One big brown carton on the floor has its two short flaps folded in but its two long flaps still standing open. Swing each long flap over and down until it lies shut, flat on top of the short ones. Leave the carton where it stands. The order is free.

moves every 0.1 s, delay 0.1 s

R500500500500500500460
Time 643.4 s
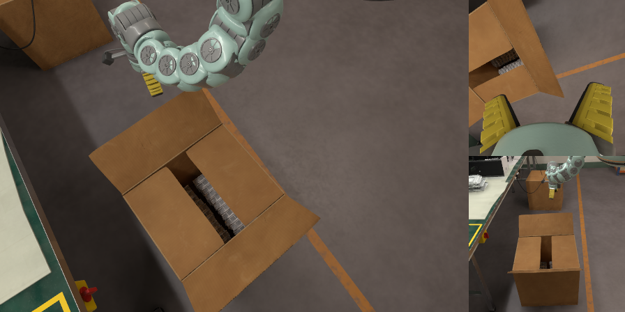C570 R439671373497600498460501592087e465614341

R493499498501496503460
R483497495501491508460
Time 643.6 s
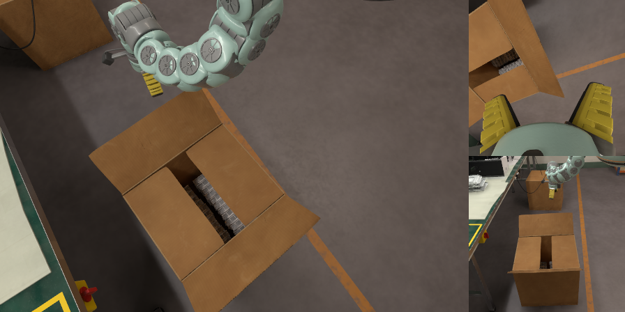C570 R439671373497600498460501592087e465614341

R475495493501488511460
R473494493501486512460
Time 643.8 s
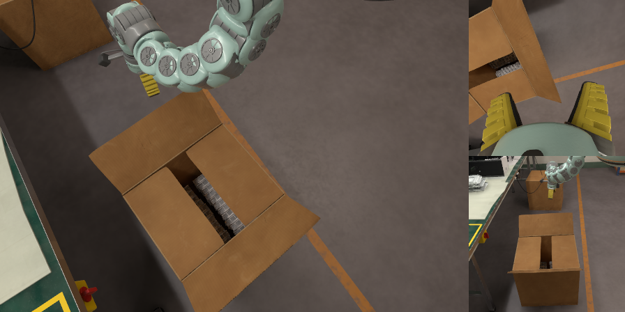C570 R435670372490600498453497588077e465613341

R473494492502486511460
R474494492502485511460
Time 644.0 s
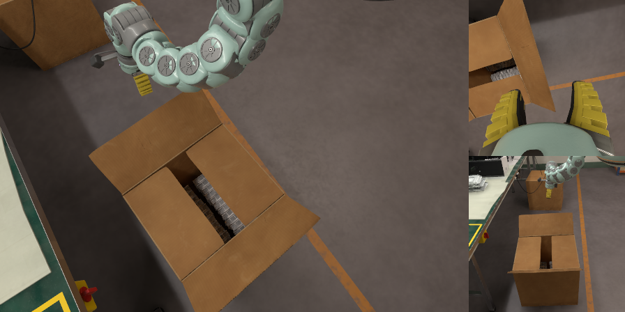C570 R429669370483598498445492583062e464613340

R474493491502485511460
R475492491501485510460
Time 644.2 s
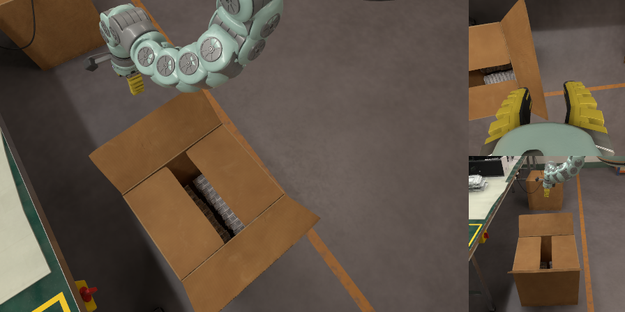C570 R425668369477597498439488578050e464613340

R475492490501484509460
R475491491502484509500
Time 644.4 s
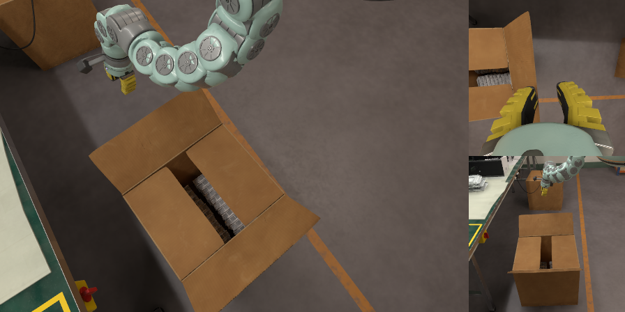C570 R420667367471596496432483571032e463612340

R476491491502484508500
R476491490502483508500
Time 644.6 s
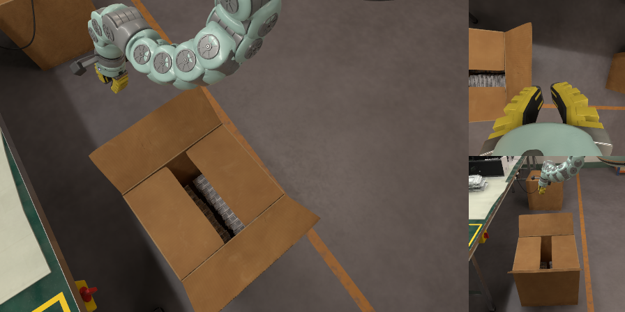C570 R413664365465593493424476560011e462612340

R476491491502483507500
R477490491502483506500
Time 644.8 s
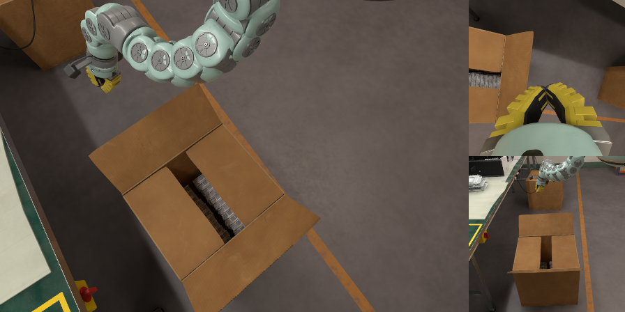C570 R408663362461592489418471550000e461611341

R477490491502483505500
R478491490502483505500
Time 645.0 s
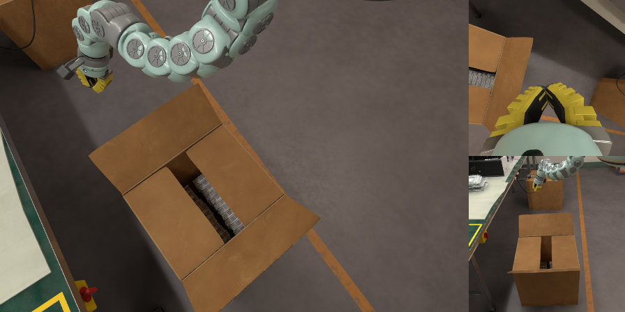C570 R404661360459590486414467539000e459611343

R478491492502483505500
R480492492502483504500
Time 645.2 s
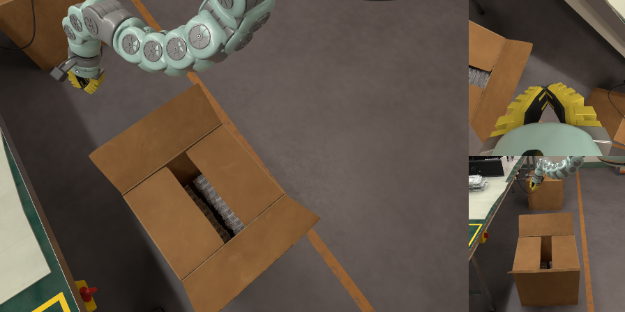C570 R400659359458589484412464531000e456610345

R486494495502488503500
R494497498
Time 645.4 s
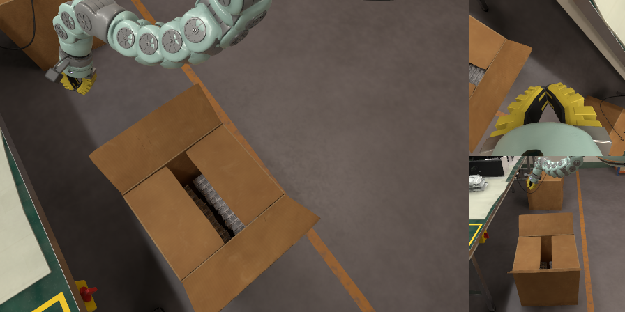C570 R395657357458588479409461516000e454608349

hold
hold
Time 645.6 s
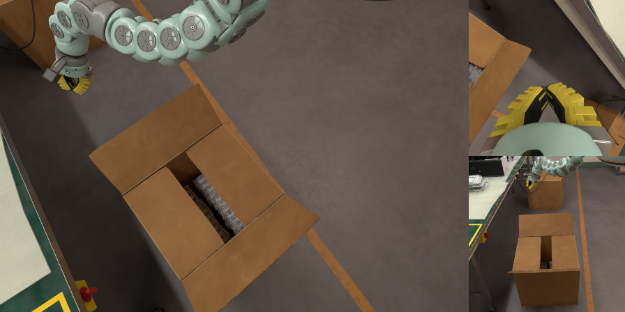C570 R394657356458588479409460514000e453608350

hold
R499502500
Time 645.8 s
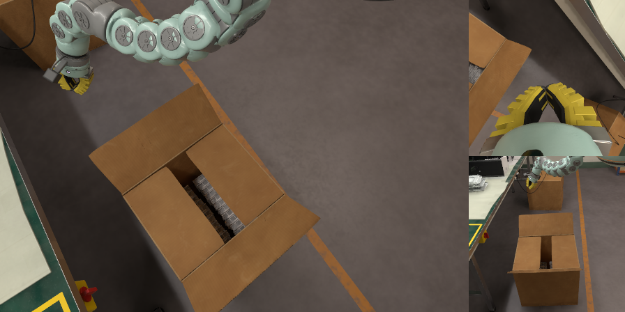C570 R394657357458588479409460514000e453608350

R500506500e499503501
R500512500
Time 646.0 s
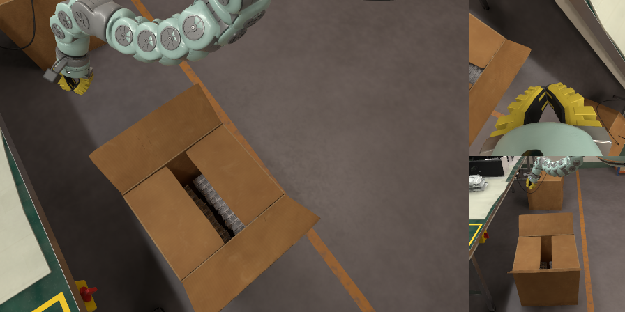C570 R394657356458588479409460515000e453608350

R501518500e500517501
R500523500e500524502
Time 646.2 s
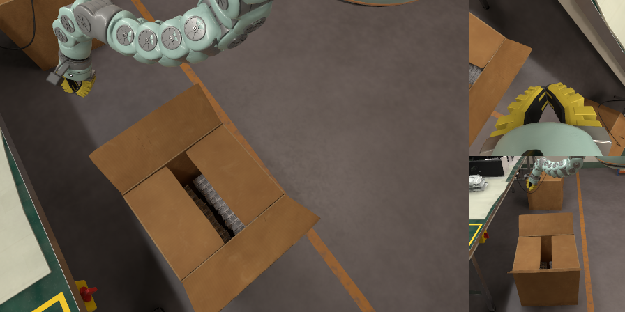C570 R394660356458588479409460514000e453609350

R500528500e500528501
R501526500e500526501
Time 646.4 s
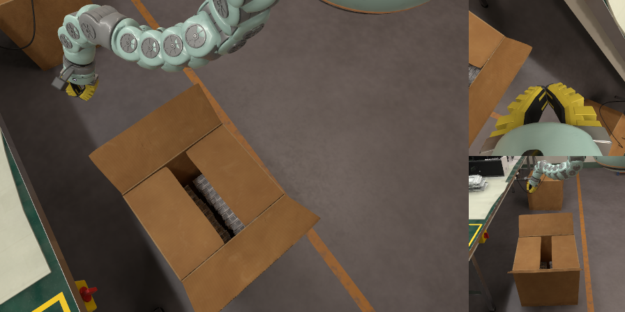C570 R394666357458588479409460515000e453614350

R500524500e500525501
R500523500e500524500
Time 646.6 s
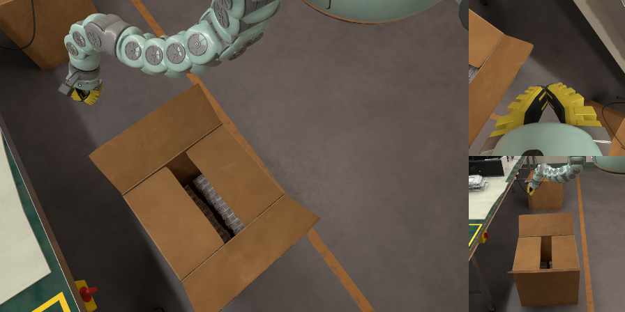C570 R394670357458588479409460514000e453619351

R500523500e500524500
R500524500e500524500
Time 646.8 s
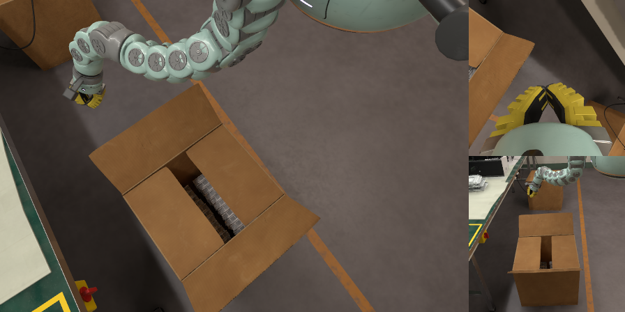C570 R394675356458588479409460515000e453624351

R500523500e500524501
R500524501e500525501
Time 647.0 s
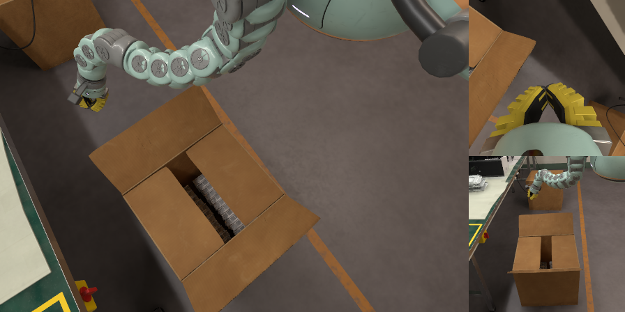C570 R394680356458588479409460514000e453629350

R500524500e500525500
R500524500e500525500
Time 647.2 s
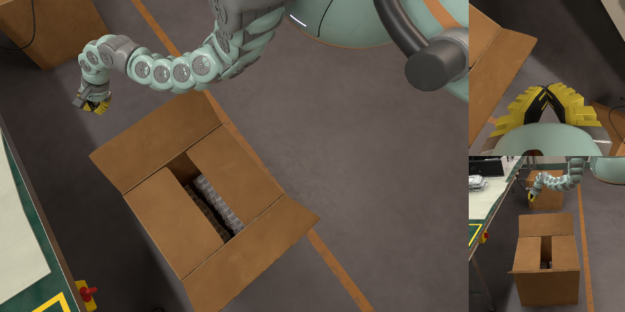C570 R394686357458588479409460515000e453634351

R500523500e500524500
R500523500e500524500
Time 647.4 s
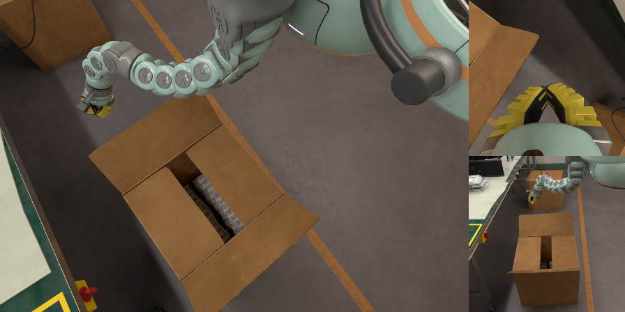C570 R394691357458588479409460515000e453639351

R500522499e500523499
R500518500e500522498
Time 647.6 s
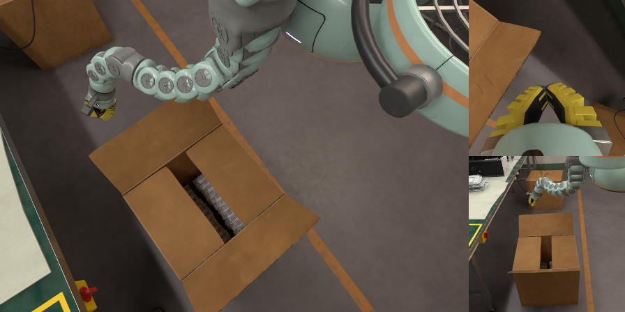C570 R394696357458588479409460515000e453644351

R500512500
R500506500
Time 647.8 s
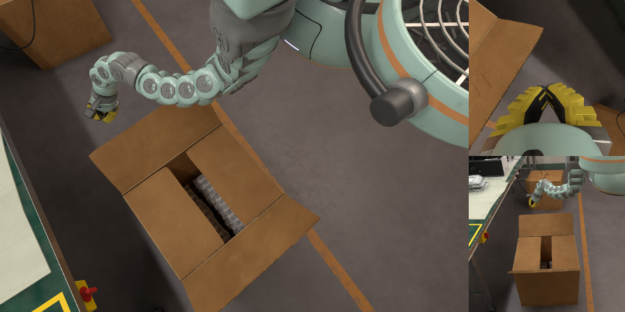C570 R394699357458588479409460515000e453649350

hold
hold
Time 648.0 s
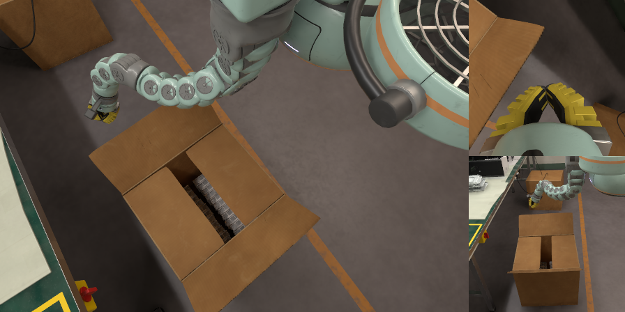C570 R394700357458588479409460515000e453650350

hold
hold
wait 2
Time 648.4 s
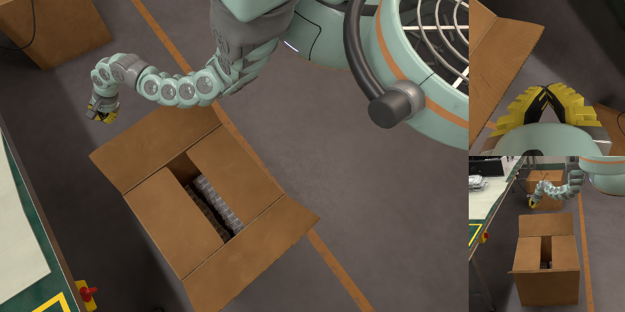C570 R394700357458588479409460515000e453650350

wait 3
R502509501501497500500
R504518503502493501500
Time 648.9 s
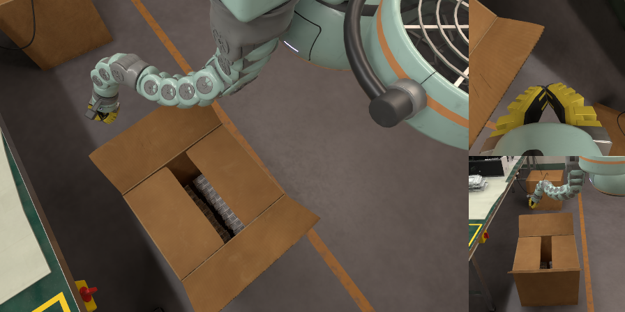C570 R394700357458588479409460515000e453650350

R506523504502492501500
R506522504502492501500
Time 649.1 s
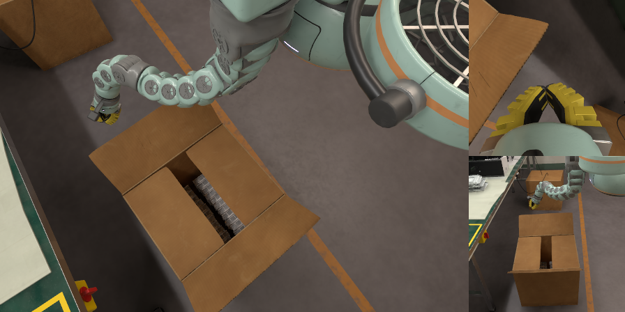C570 R394703357458588478409460512000e454652352

R505520503502493501500
R504518503502493501500
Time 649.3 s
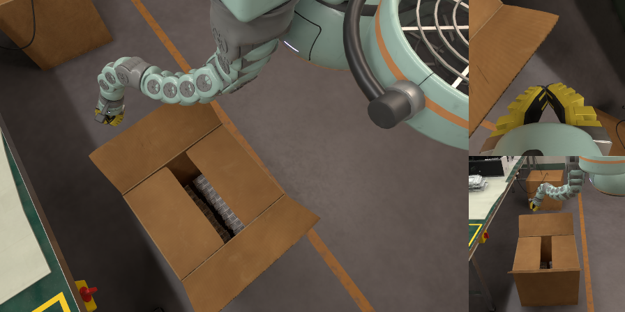C570 R396709358459588477409459504000e454654354

R504518503502494501500
R504516502503494501500
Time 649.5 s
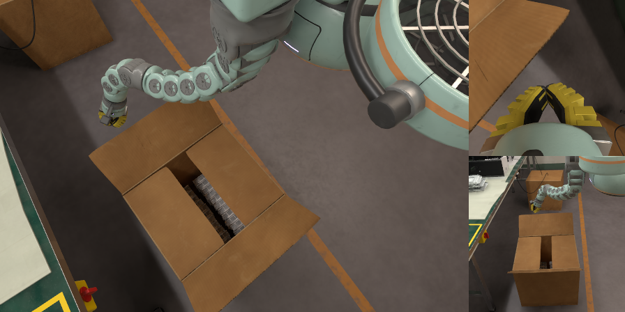C570 R397712358460589476409459499000e455656356

R507506494505493502500
R510496484506493504500
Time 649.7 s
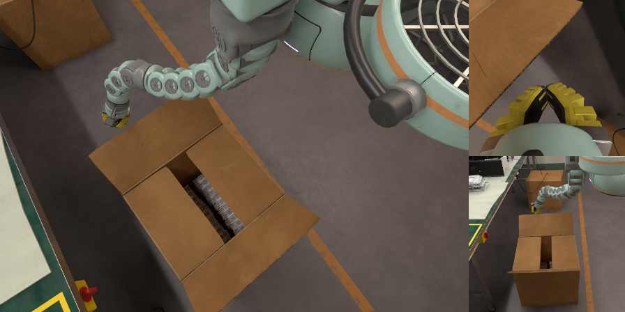C570 R398716359461589476409458494000e455657358

R514491477506493504500
R517489476507494504500
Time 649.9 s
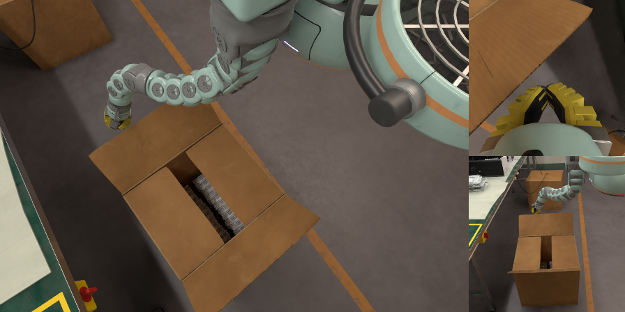C570 R399715357459589478411456488000e457658351

R520486473506495502500
R524485468504497501500
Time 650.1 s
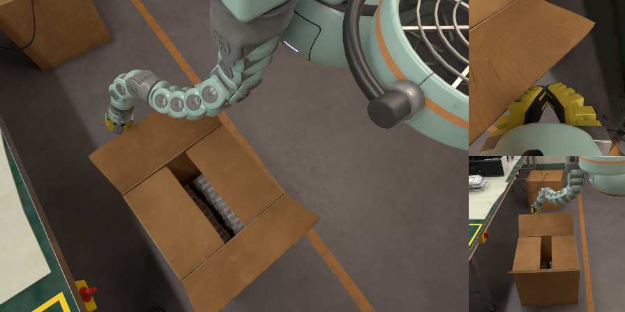C570 R402712353457588481413454481000e460658343

R527487464503498501500
R530490460503498501500
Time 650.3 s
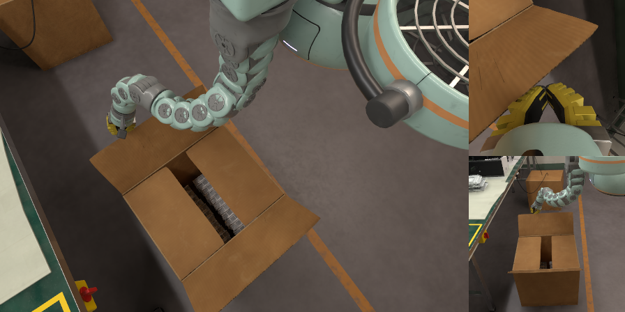C570 R406707348456588483414453478000e464655334

R533495458502497500500e535498461
R534497458502497500500e539507469
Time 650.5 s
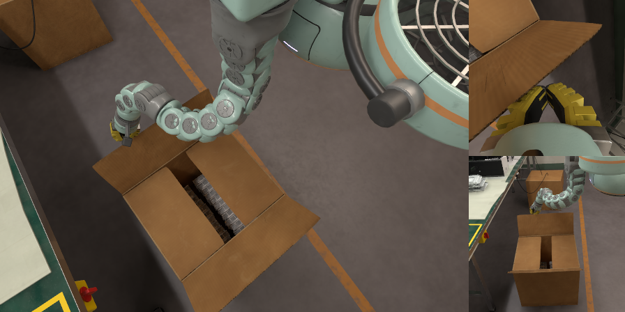C570 R410705342456588483415453476000e469653325

R533500459501497500500e544510476
R534506457500497499500e544510482
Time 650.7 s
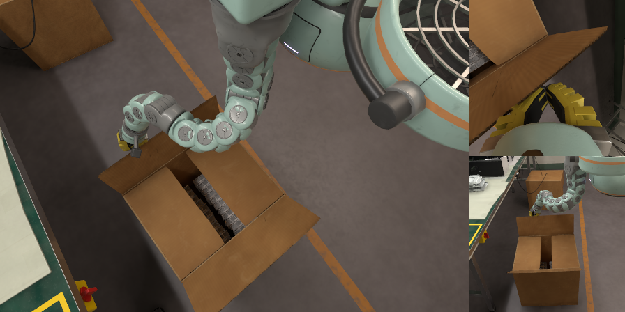C570 R419704331457589483416454472000e477654318

R535515456499496498500e543512488
R534521458499496498500e539511491
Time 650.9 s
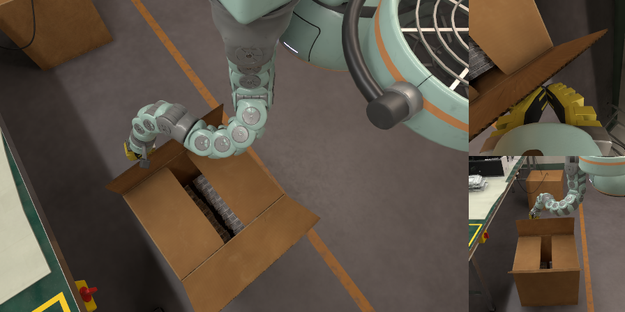C570 R424704325457589483416454471000e486656314

R531527462498496498500e532511494
R529533465497496498500
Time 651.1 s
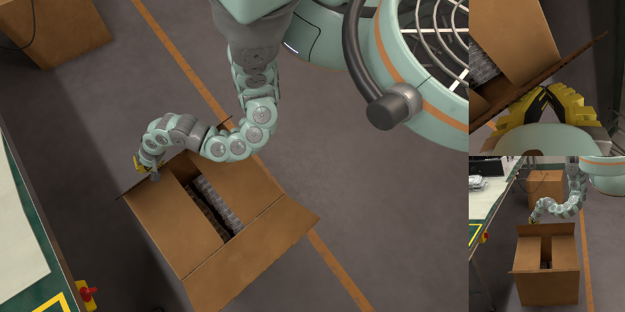C570 R433709314459589481417455468000e494659313

R525538470497496498500
R521540476497496498500
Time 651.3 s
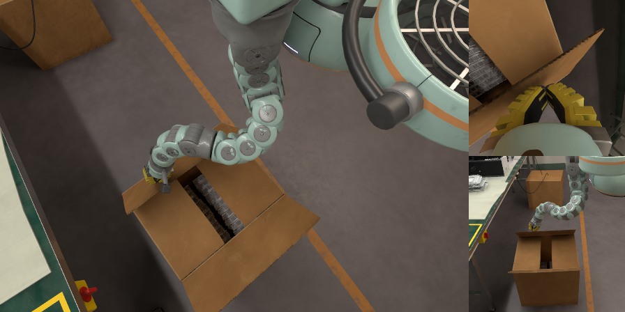C570 R439715306461589478417456466000e499661311

R516539482498497498500
R511536488498498498500
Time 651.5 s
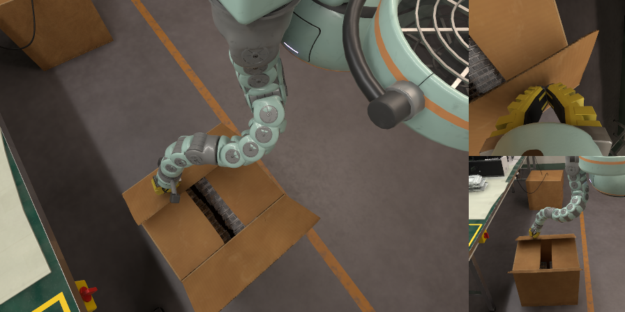C570 R443724301463590475417456465000e502664311

R507531493499498498500
R504525497
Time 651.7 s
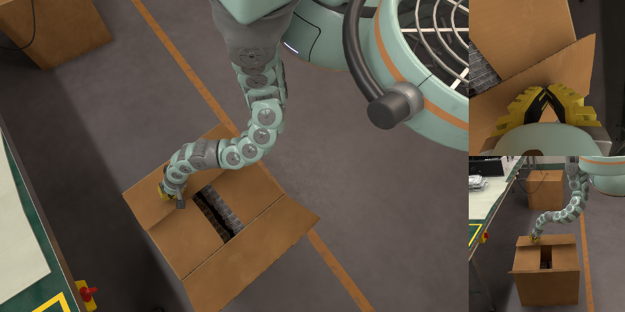C570 R446732298465590474417457464000e502668312

R503518499499499499500
R502513501
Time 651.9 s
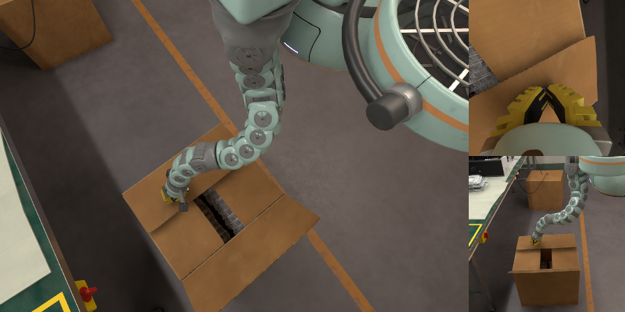C570 R447737297466590473417458463000e501671313

R500508502
R499506501
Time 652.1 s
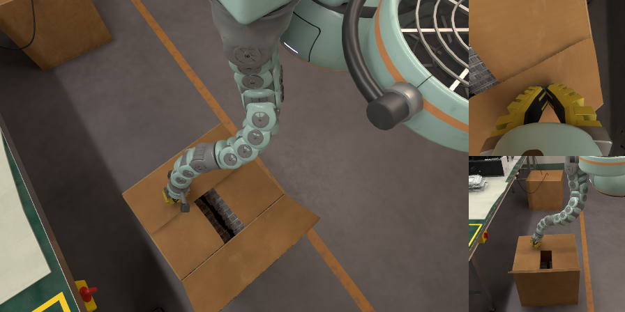C570 R447740297467590472417458463000e501672314

R500506501
hold
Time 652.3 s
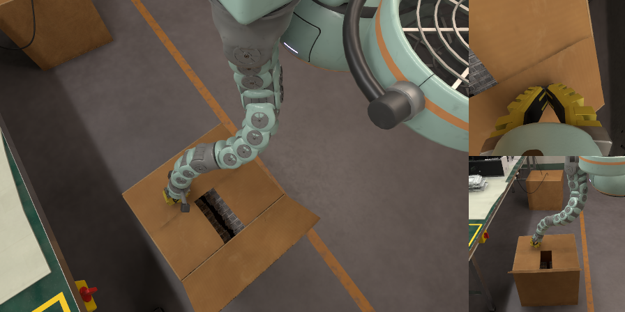C570 R447741297467590472417458463000e500673315

hold
R500490498500498500500
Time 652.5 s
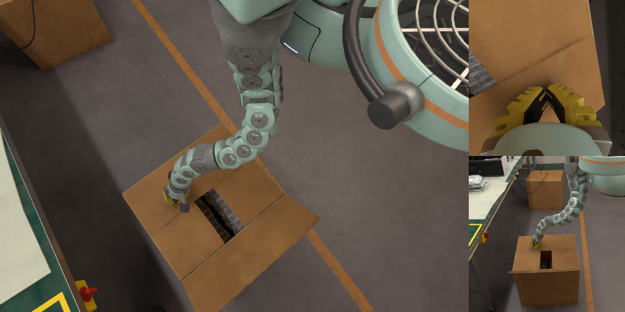C570 R447741297467590472417458464000e500673315

R501476494499497499500
R502463487498497499500
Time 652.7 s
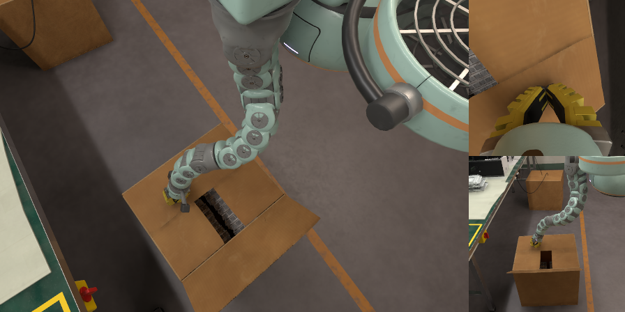C570 R447739297467590472417458463000e501672314

R504458480497496498500
R507459471497496498500e507474485
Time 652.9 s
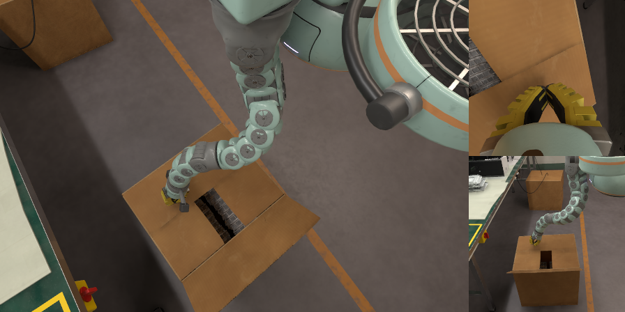C570 R448734296468590471417458462000e502668311

R509464463497496498500e508482489
R513470456497496498500e509490492
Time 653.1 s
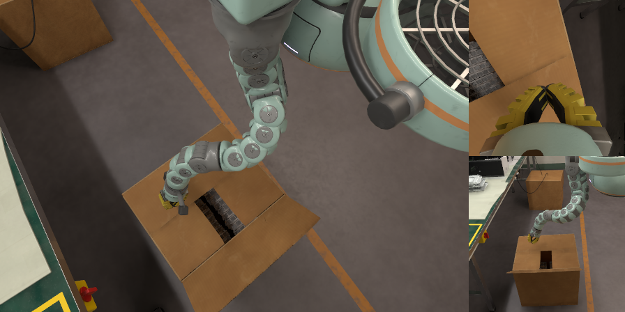C570 R449723289470590467418458460000e504662308

R516474454497497498500e509495493
R520475453497497498500e509495491
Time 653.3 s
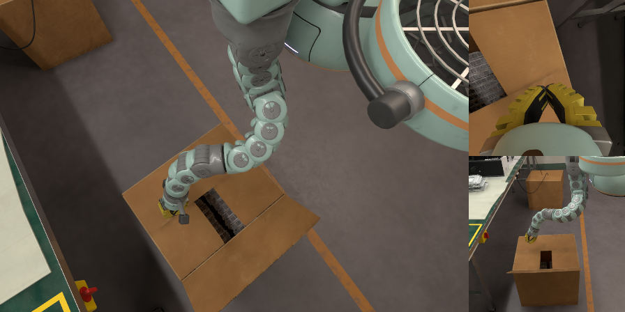C570 R452717280473589465419459459000e506660307

R525477455498497498500e510495490
R528478457498497498500e512494491
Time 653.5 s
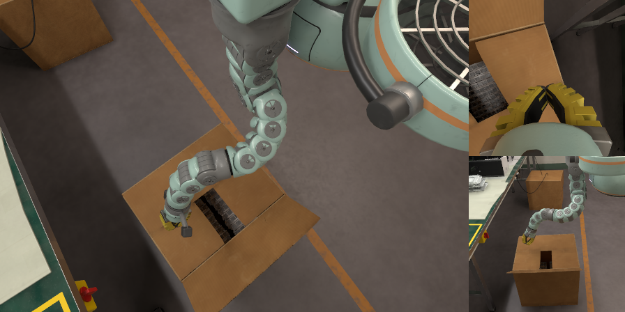C570 R455713273474589463419459458000e508659305

R532481460497496498500e513494491
R536483461497496498500e515492490
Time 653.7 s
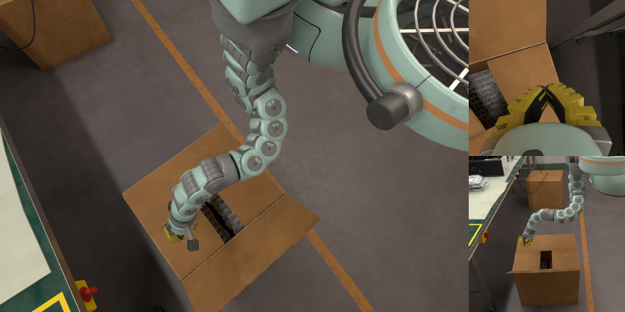C570 R462707262477589461419460457000e510657303

R538486463498497498500e515494491
R540489463498497498500e514495490
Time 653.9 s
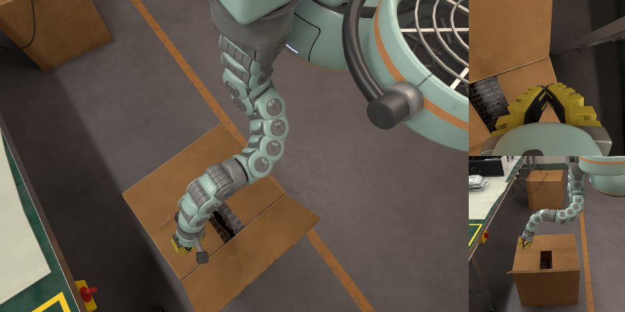C570 R467704256478588459420460455000e513656301

R540492464498497498500
R541497466499497498500
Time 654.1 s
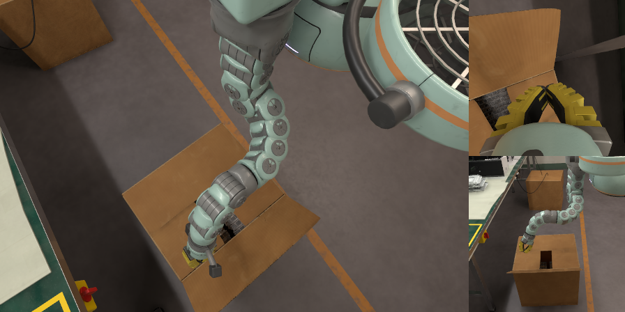C570 R478701246481588457420461454000e516655299

R541500469499497499500
R538503473499497499500
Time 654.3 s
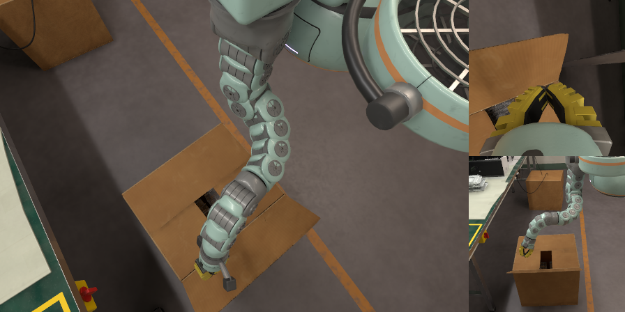C570 R486700239483588456421461453000e518653296

R535504477499498499500
R529503480499498499500
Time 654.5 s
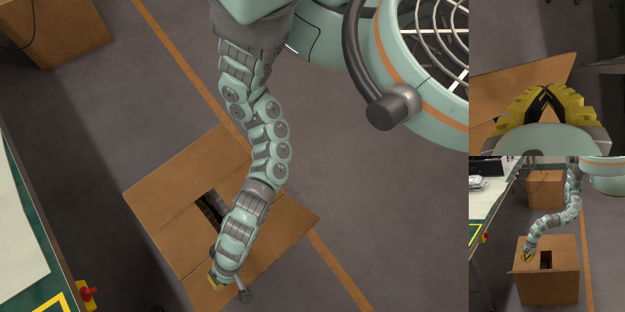C570 R495701233485588456422462451000e520653294

R525504483
R520504487499499499500
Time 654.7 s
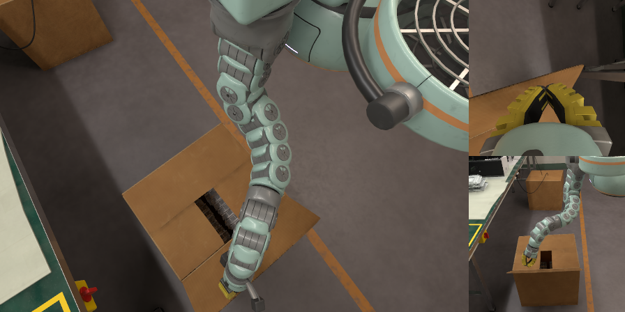C570 R501701229485588455422462450000e521652292

R515503490499499499500
R509502495
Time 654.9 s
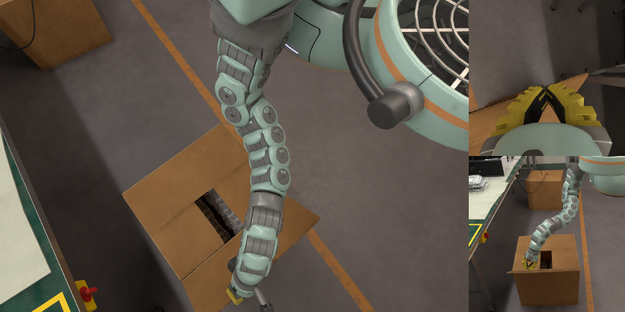C570 R506702226486588455423462450000e521652290

hold
hold
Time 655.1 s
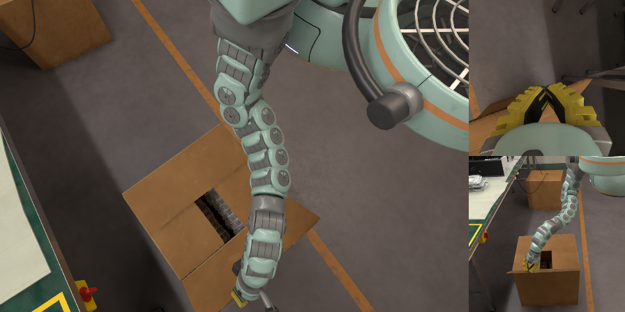C570 R508703225487588455423462449000e521652289

hold
R506506491502499501500
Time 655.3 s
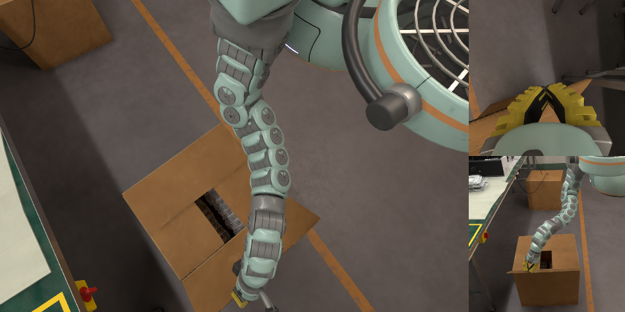C570 R508703225487588454423462449000e521652289

R511513484504498502500
R510519488504498501500
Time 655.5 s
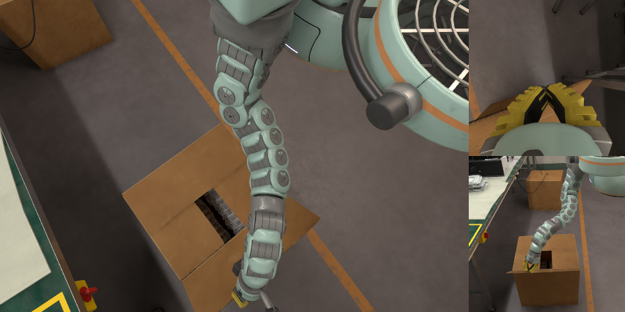C570 R509704224487588455423462448000e519652288

R510522499
R511524507
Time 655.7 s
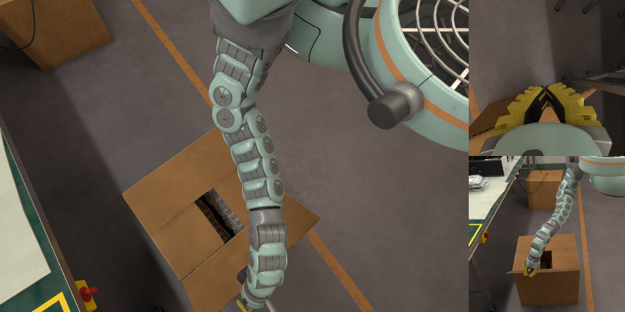C570 R511707220486589458424463446000e516651283

R511522509500499498500
R501510510498500498500
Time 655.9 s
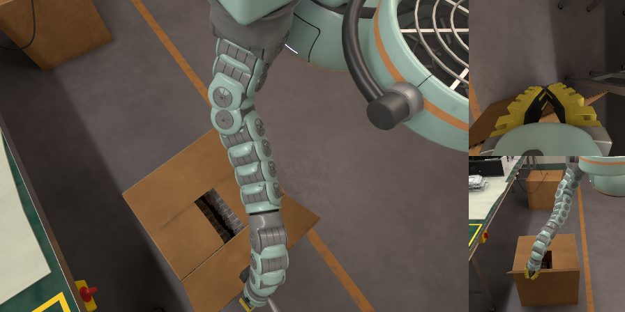C570 R514712222487590458424464446000e515653283

R490500514
R483494519498501499500
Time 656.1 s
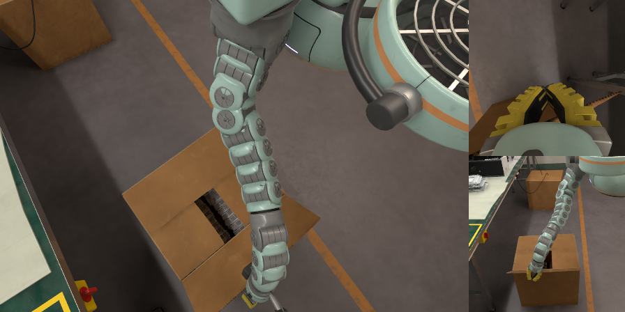C570 R515715223488590457424464446000e516655285

R481491522498501500500
R477487526499502501500
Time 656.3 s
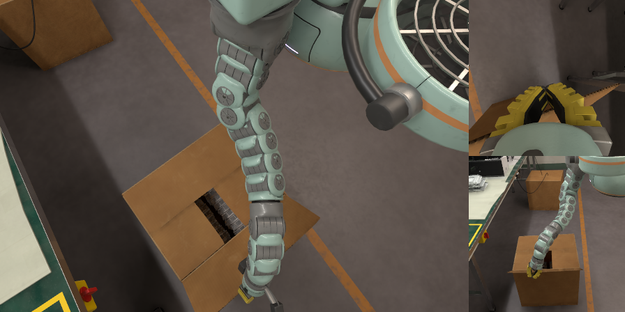C570 R512713226489589455423464447000e519657290

R472486531
R467487537500501502500e509499521
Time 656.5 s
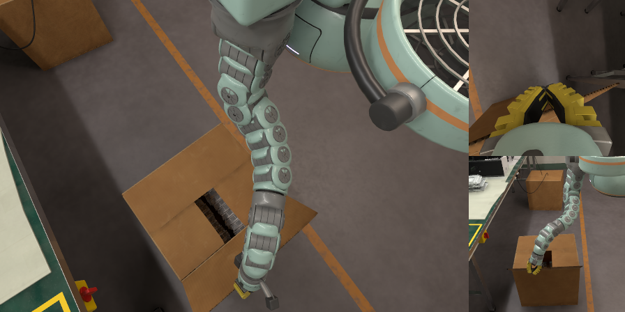C570 R509709230490588454422464449000e523656295

R466488539500501501500e505500522
R466490540500501502500
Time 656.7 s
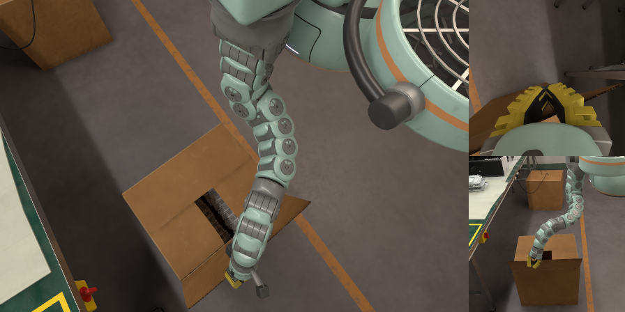C570 R502706238489588454422464449000e525655299

R466495541501501502500
R465502542501502502500
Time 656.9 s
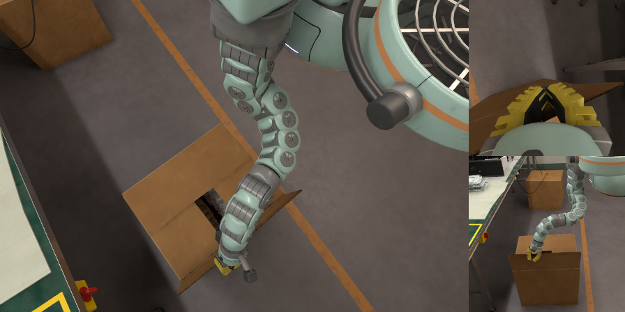C570 R497704244488588454421464450000e525655304

R465510542502503502500
R466517541503503503500
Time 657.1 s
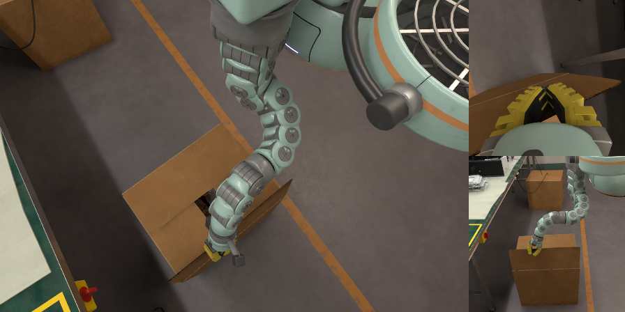C570 R488704254486588454421463452000e524656308

R468523539503503503500
R472530535503502503500
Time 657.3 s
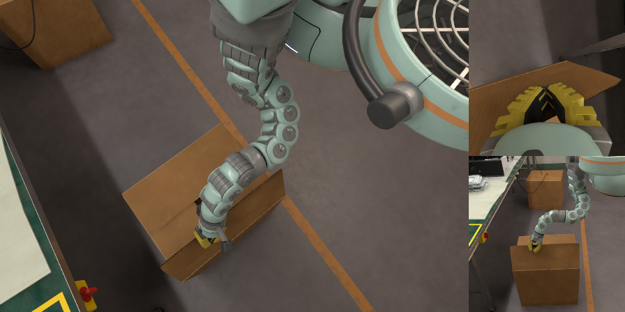C570 R481707263484588456420462453000e522659311

R474535532503503503500
R479539527503502503500
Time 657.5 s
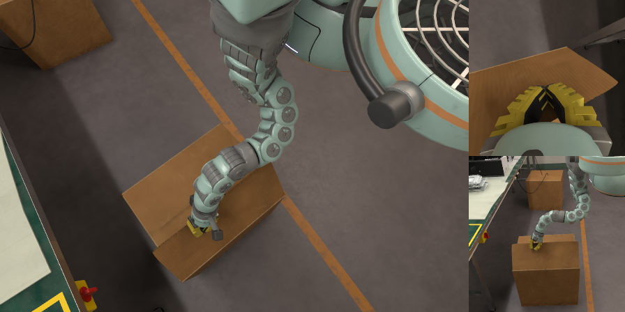C570 R475713270481589458420461454000e519663315

R483539522502502502500
R488538516502502501500
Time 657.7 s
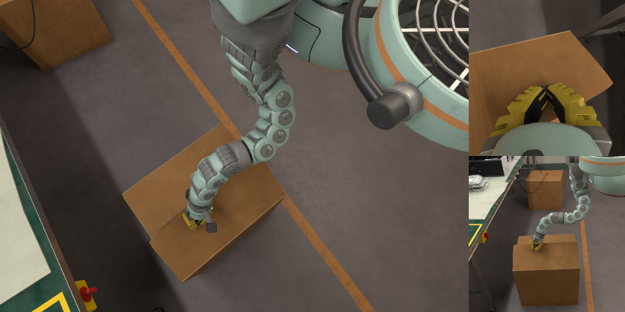C570 R470721276479589460420461454000e516668317

R492534512502501501500
R495529508502501501500
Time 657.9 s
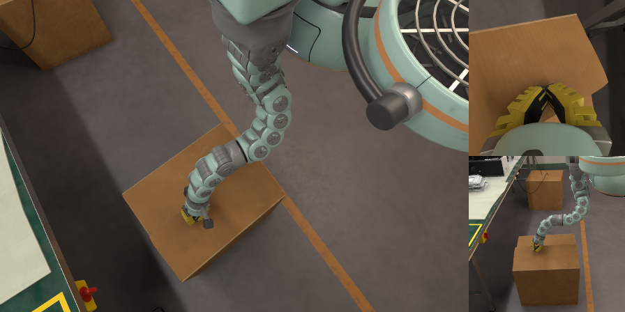C570 R467729280478590462420461455000e513672320

R497523505
R498515502
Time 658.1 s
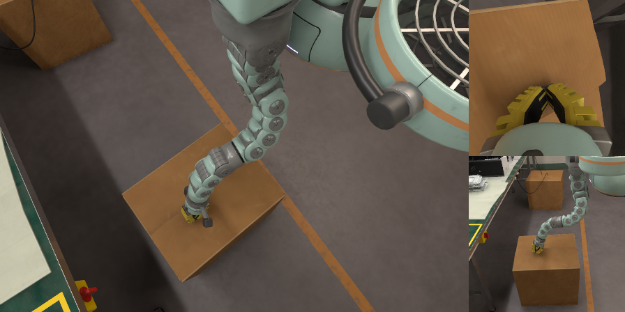C570 R466735281477590463420461454000e512675321

R499508500
R500505500
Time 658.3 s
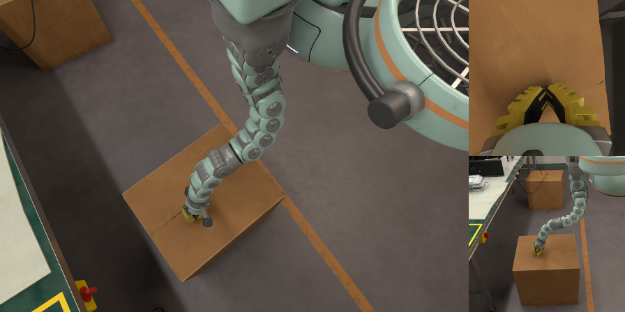C570 R465740282477590464420461455000e510676321

R501504500
R501504500
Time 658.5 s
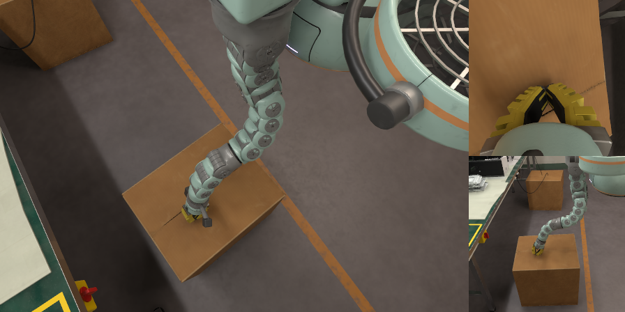C570 R465740282476590464420461455000e510676321

hold
hold
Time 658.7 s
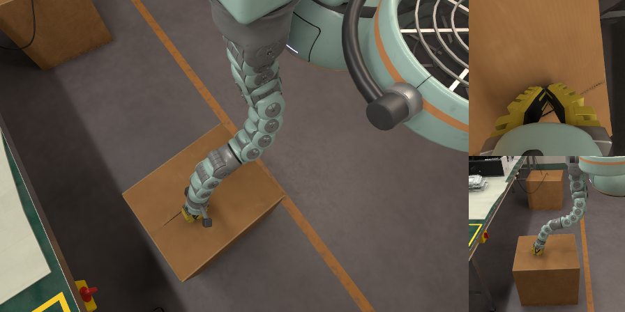C570 R465740282476590464420461455000e510676321

R500490500500499499500
R499477499500498497540
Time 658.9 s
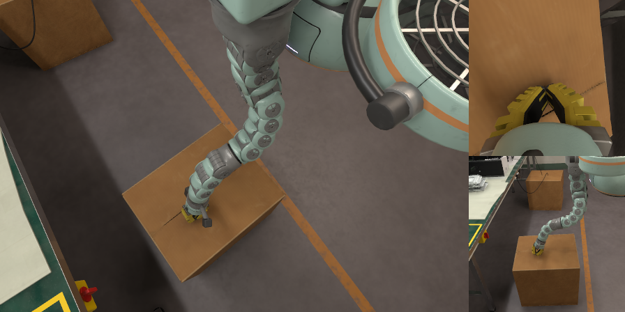C570 R465740282476590464420461455000e510676321

R498466498500498497540e500489499
R497463497500498497540
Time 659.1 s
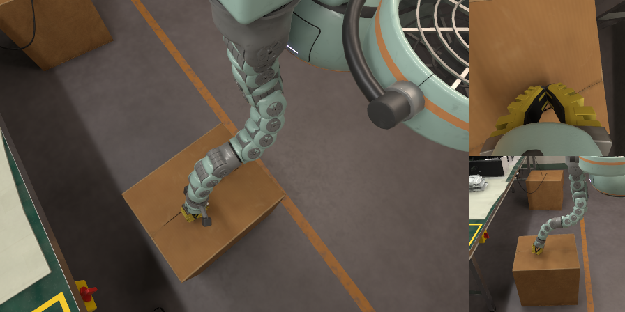C570 R465736282478591464420462454000e510675321

R497462499500498497540
R498464500501499497540
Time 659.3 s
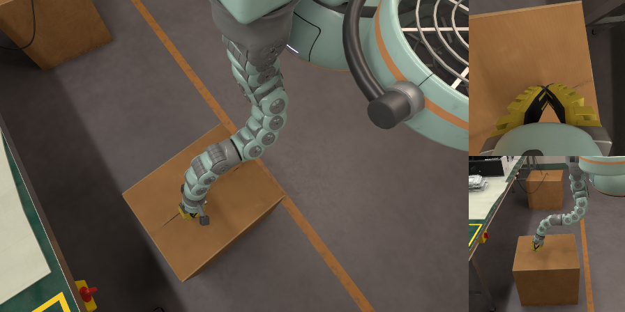C570 R465728282481591463420464453003e511672321

R499466500501499498540
R500469500501499498540
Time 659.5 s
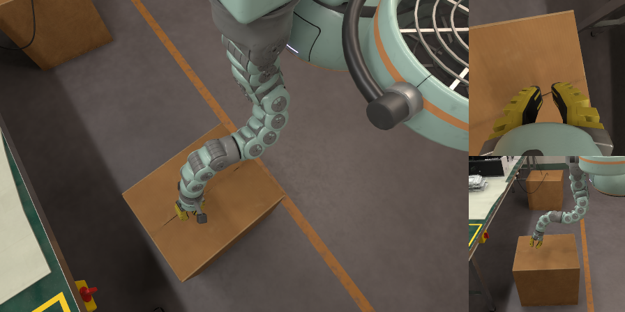C570 R464721282482591463419465452022e510670320

R499472501501499499540
R499476501500499499540
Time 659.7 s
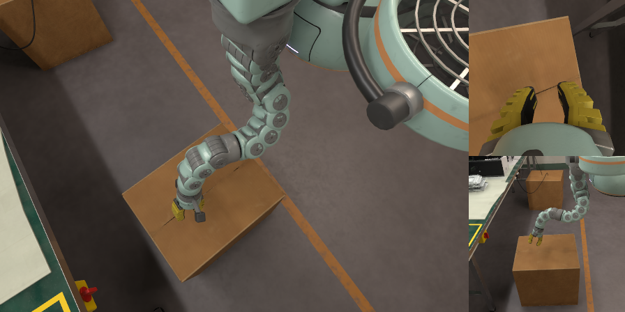C570 R464716283483592464419466452035e510667319

R501486500500499499539
R500494499500500499500
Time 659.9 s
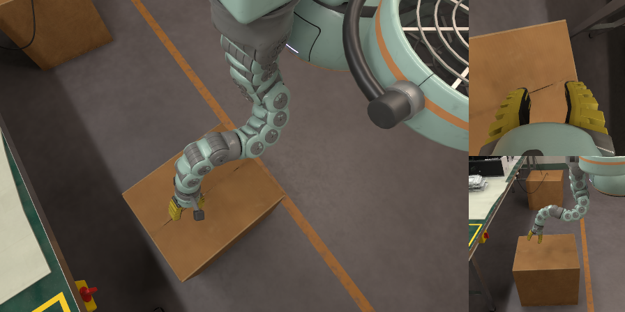C570 R464709283484592464419467451057e510665319

hold
hold
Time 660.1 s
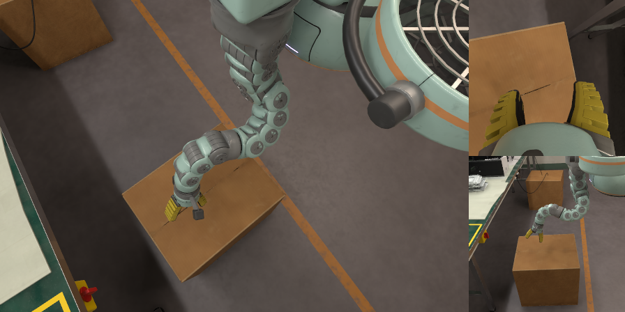C570 R464708283485592464419467451073e510665319

hold
hold
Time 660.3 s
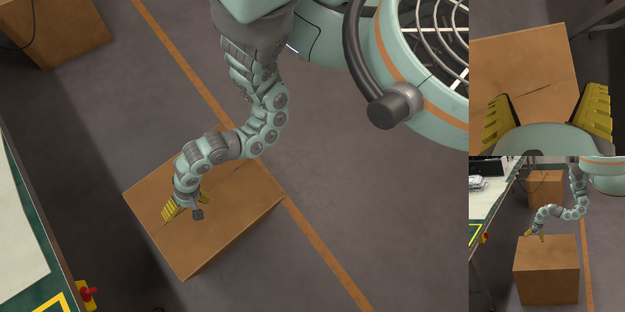C570 R464708283485592464419468451087e509665318

hold
hold
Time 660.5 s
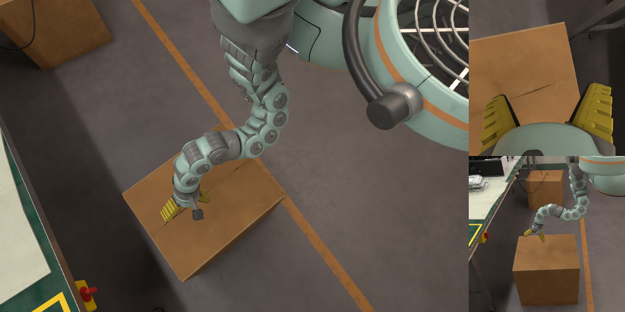C570 R464708283485592464419468451087e509665318

hold
hold
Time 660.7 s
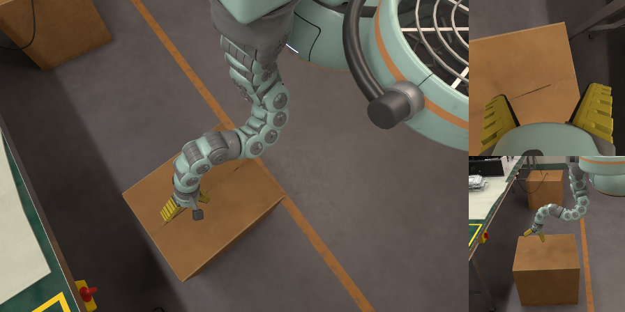C570 R464708283485592464419468451087e509665318

hold
hold
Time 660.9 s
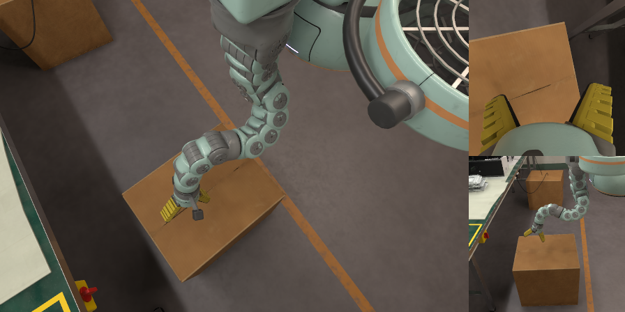C570 R464708283485592464419468451087e509665318

hold
hold
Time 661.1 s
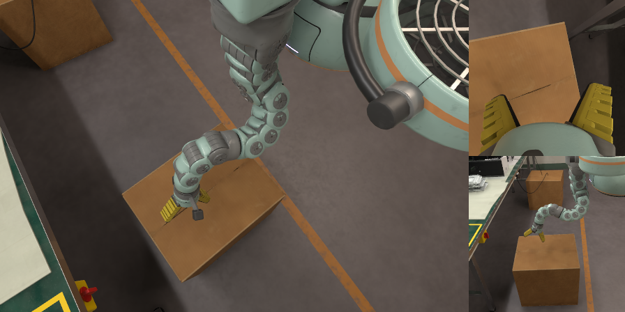C570 R464708283485592464419468451087e509665318

done
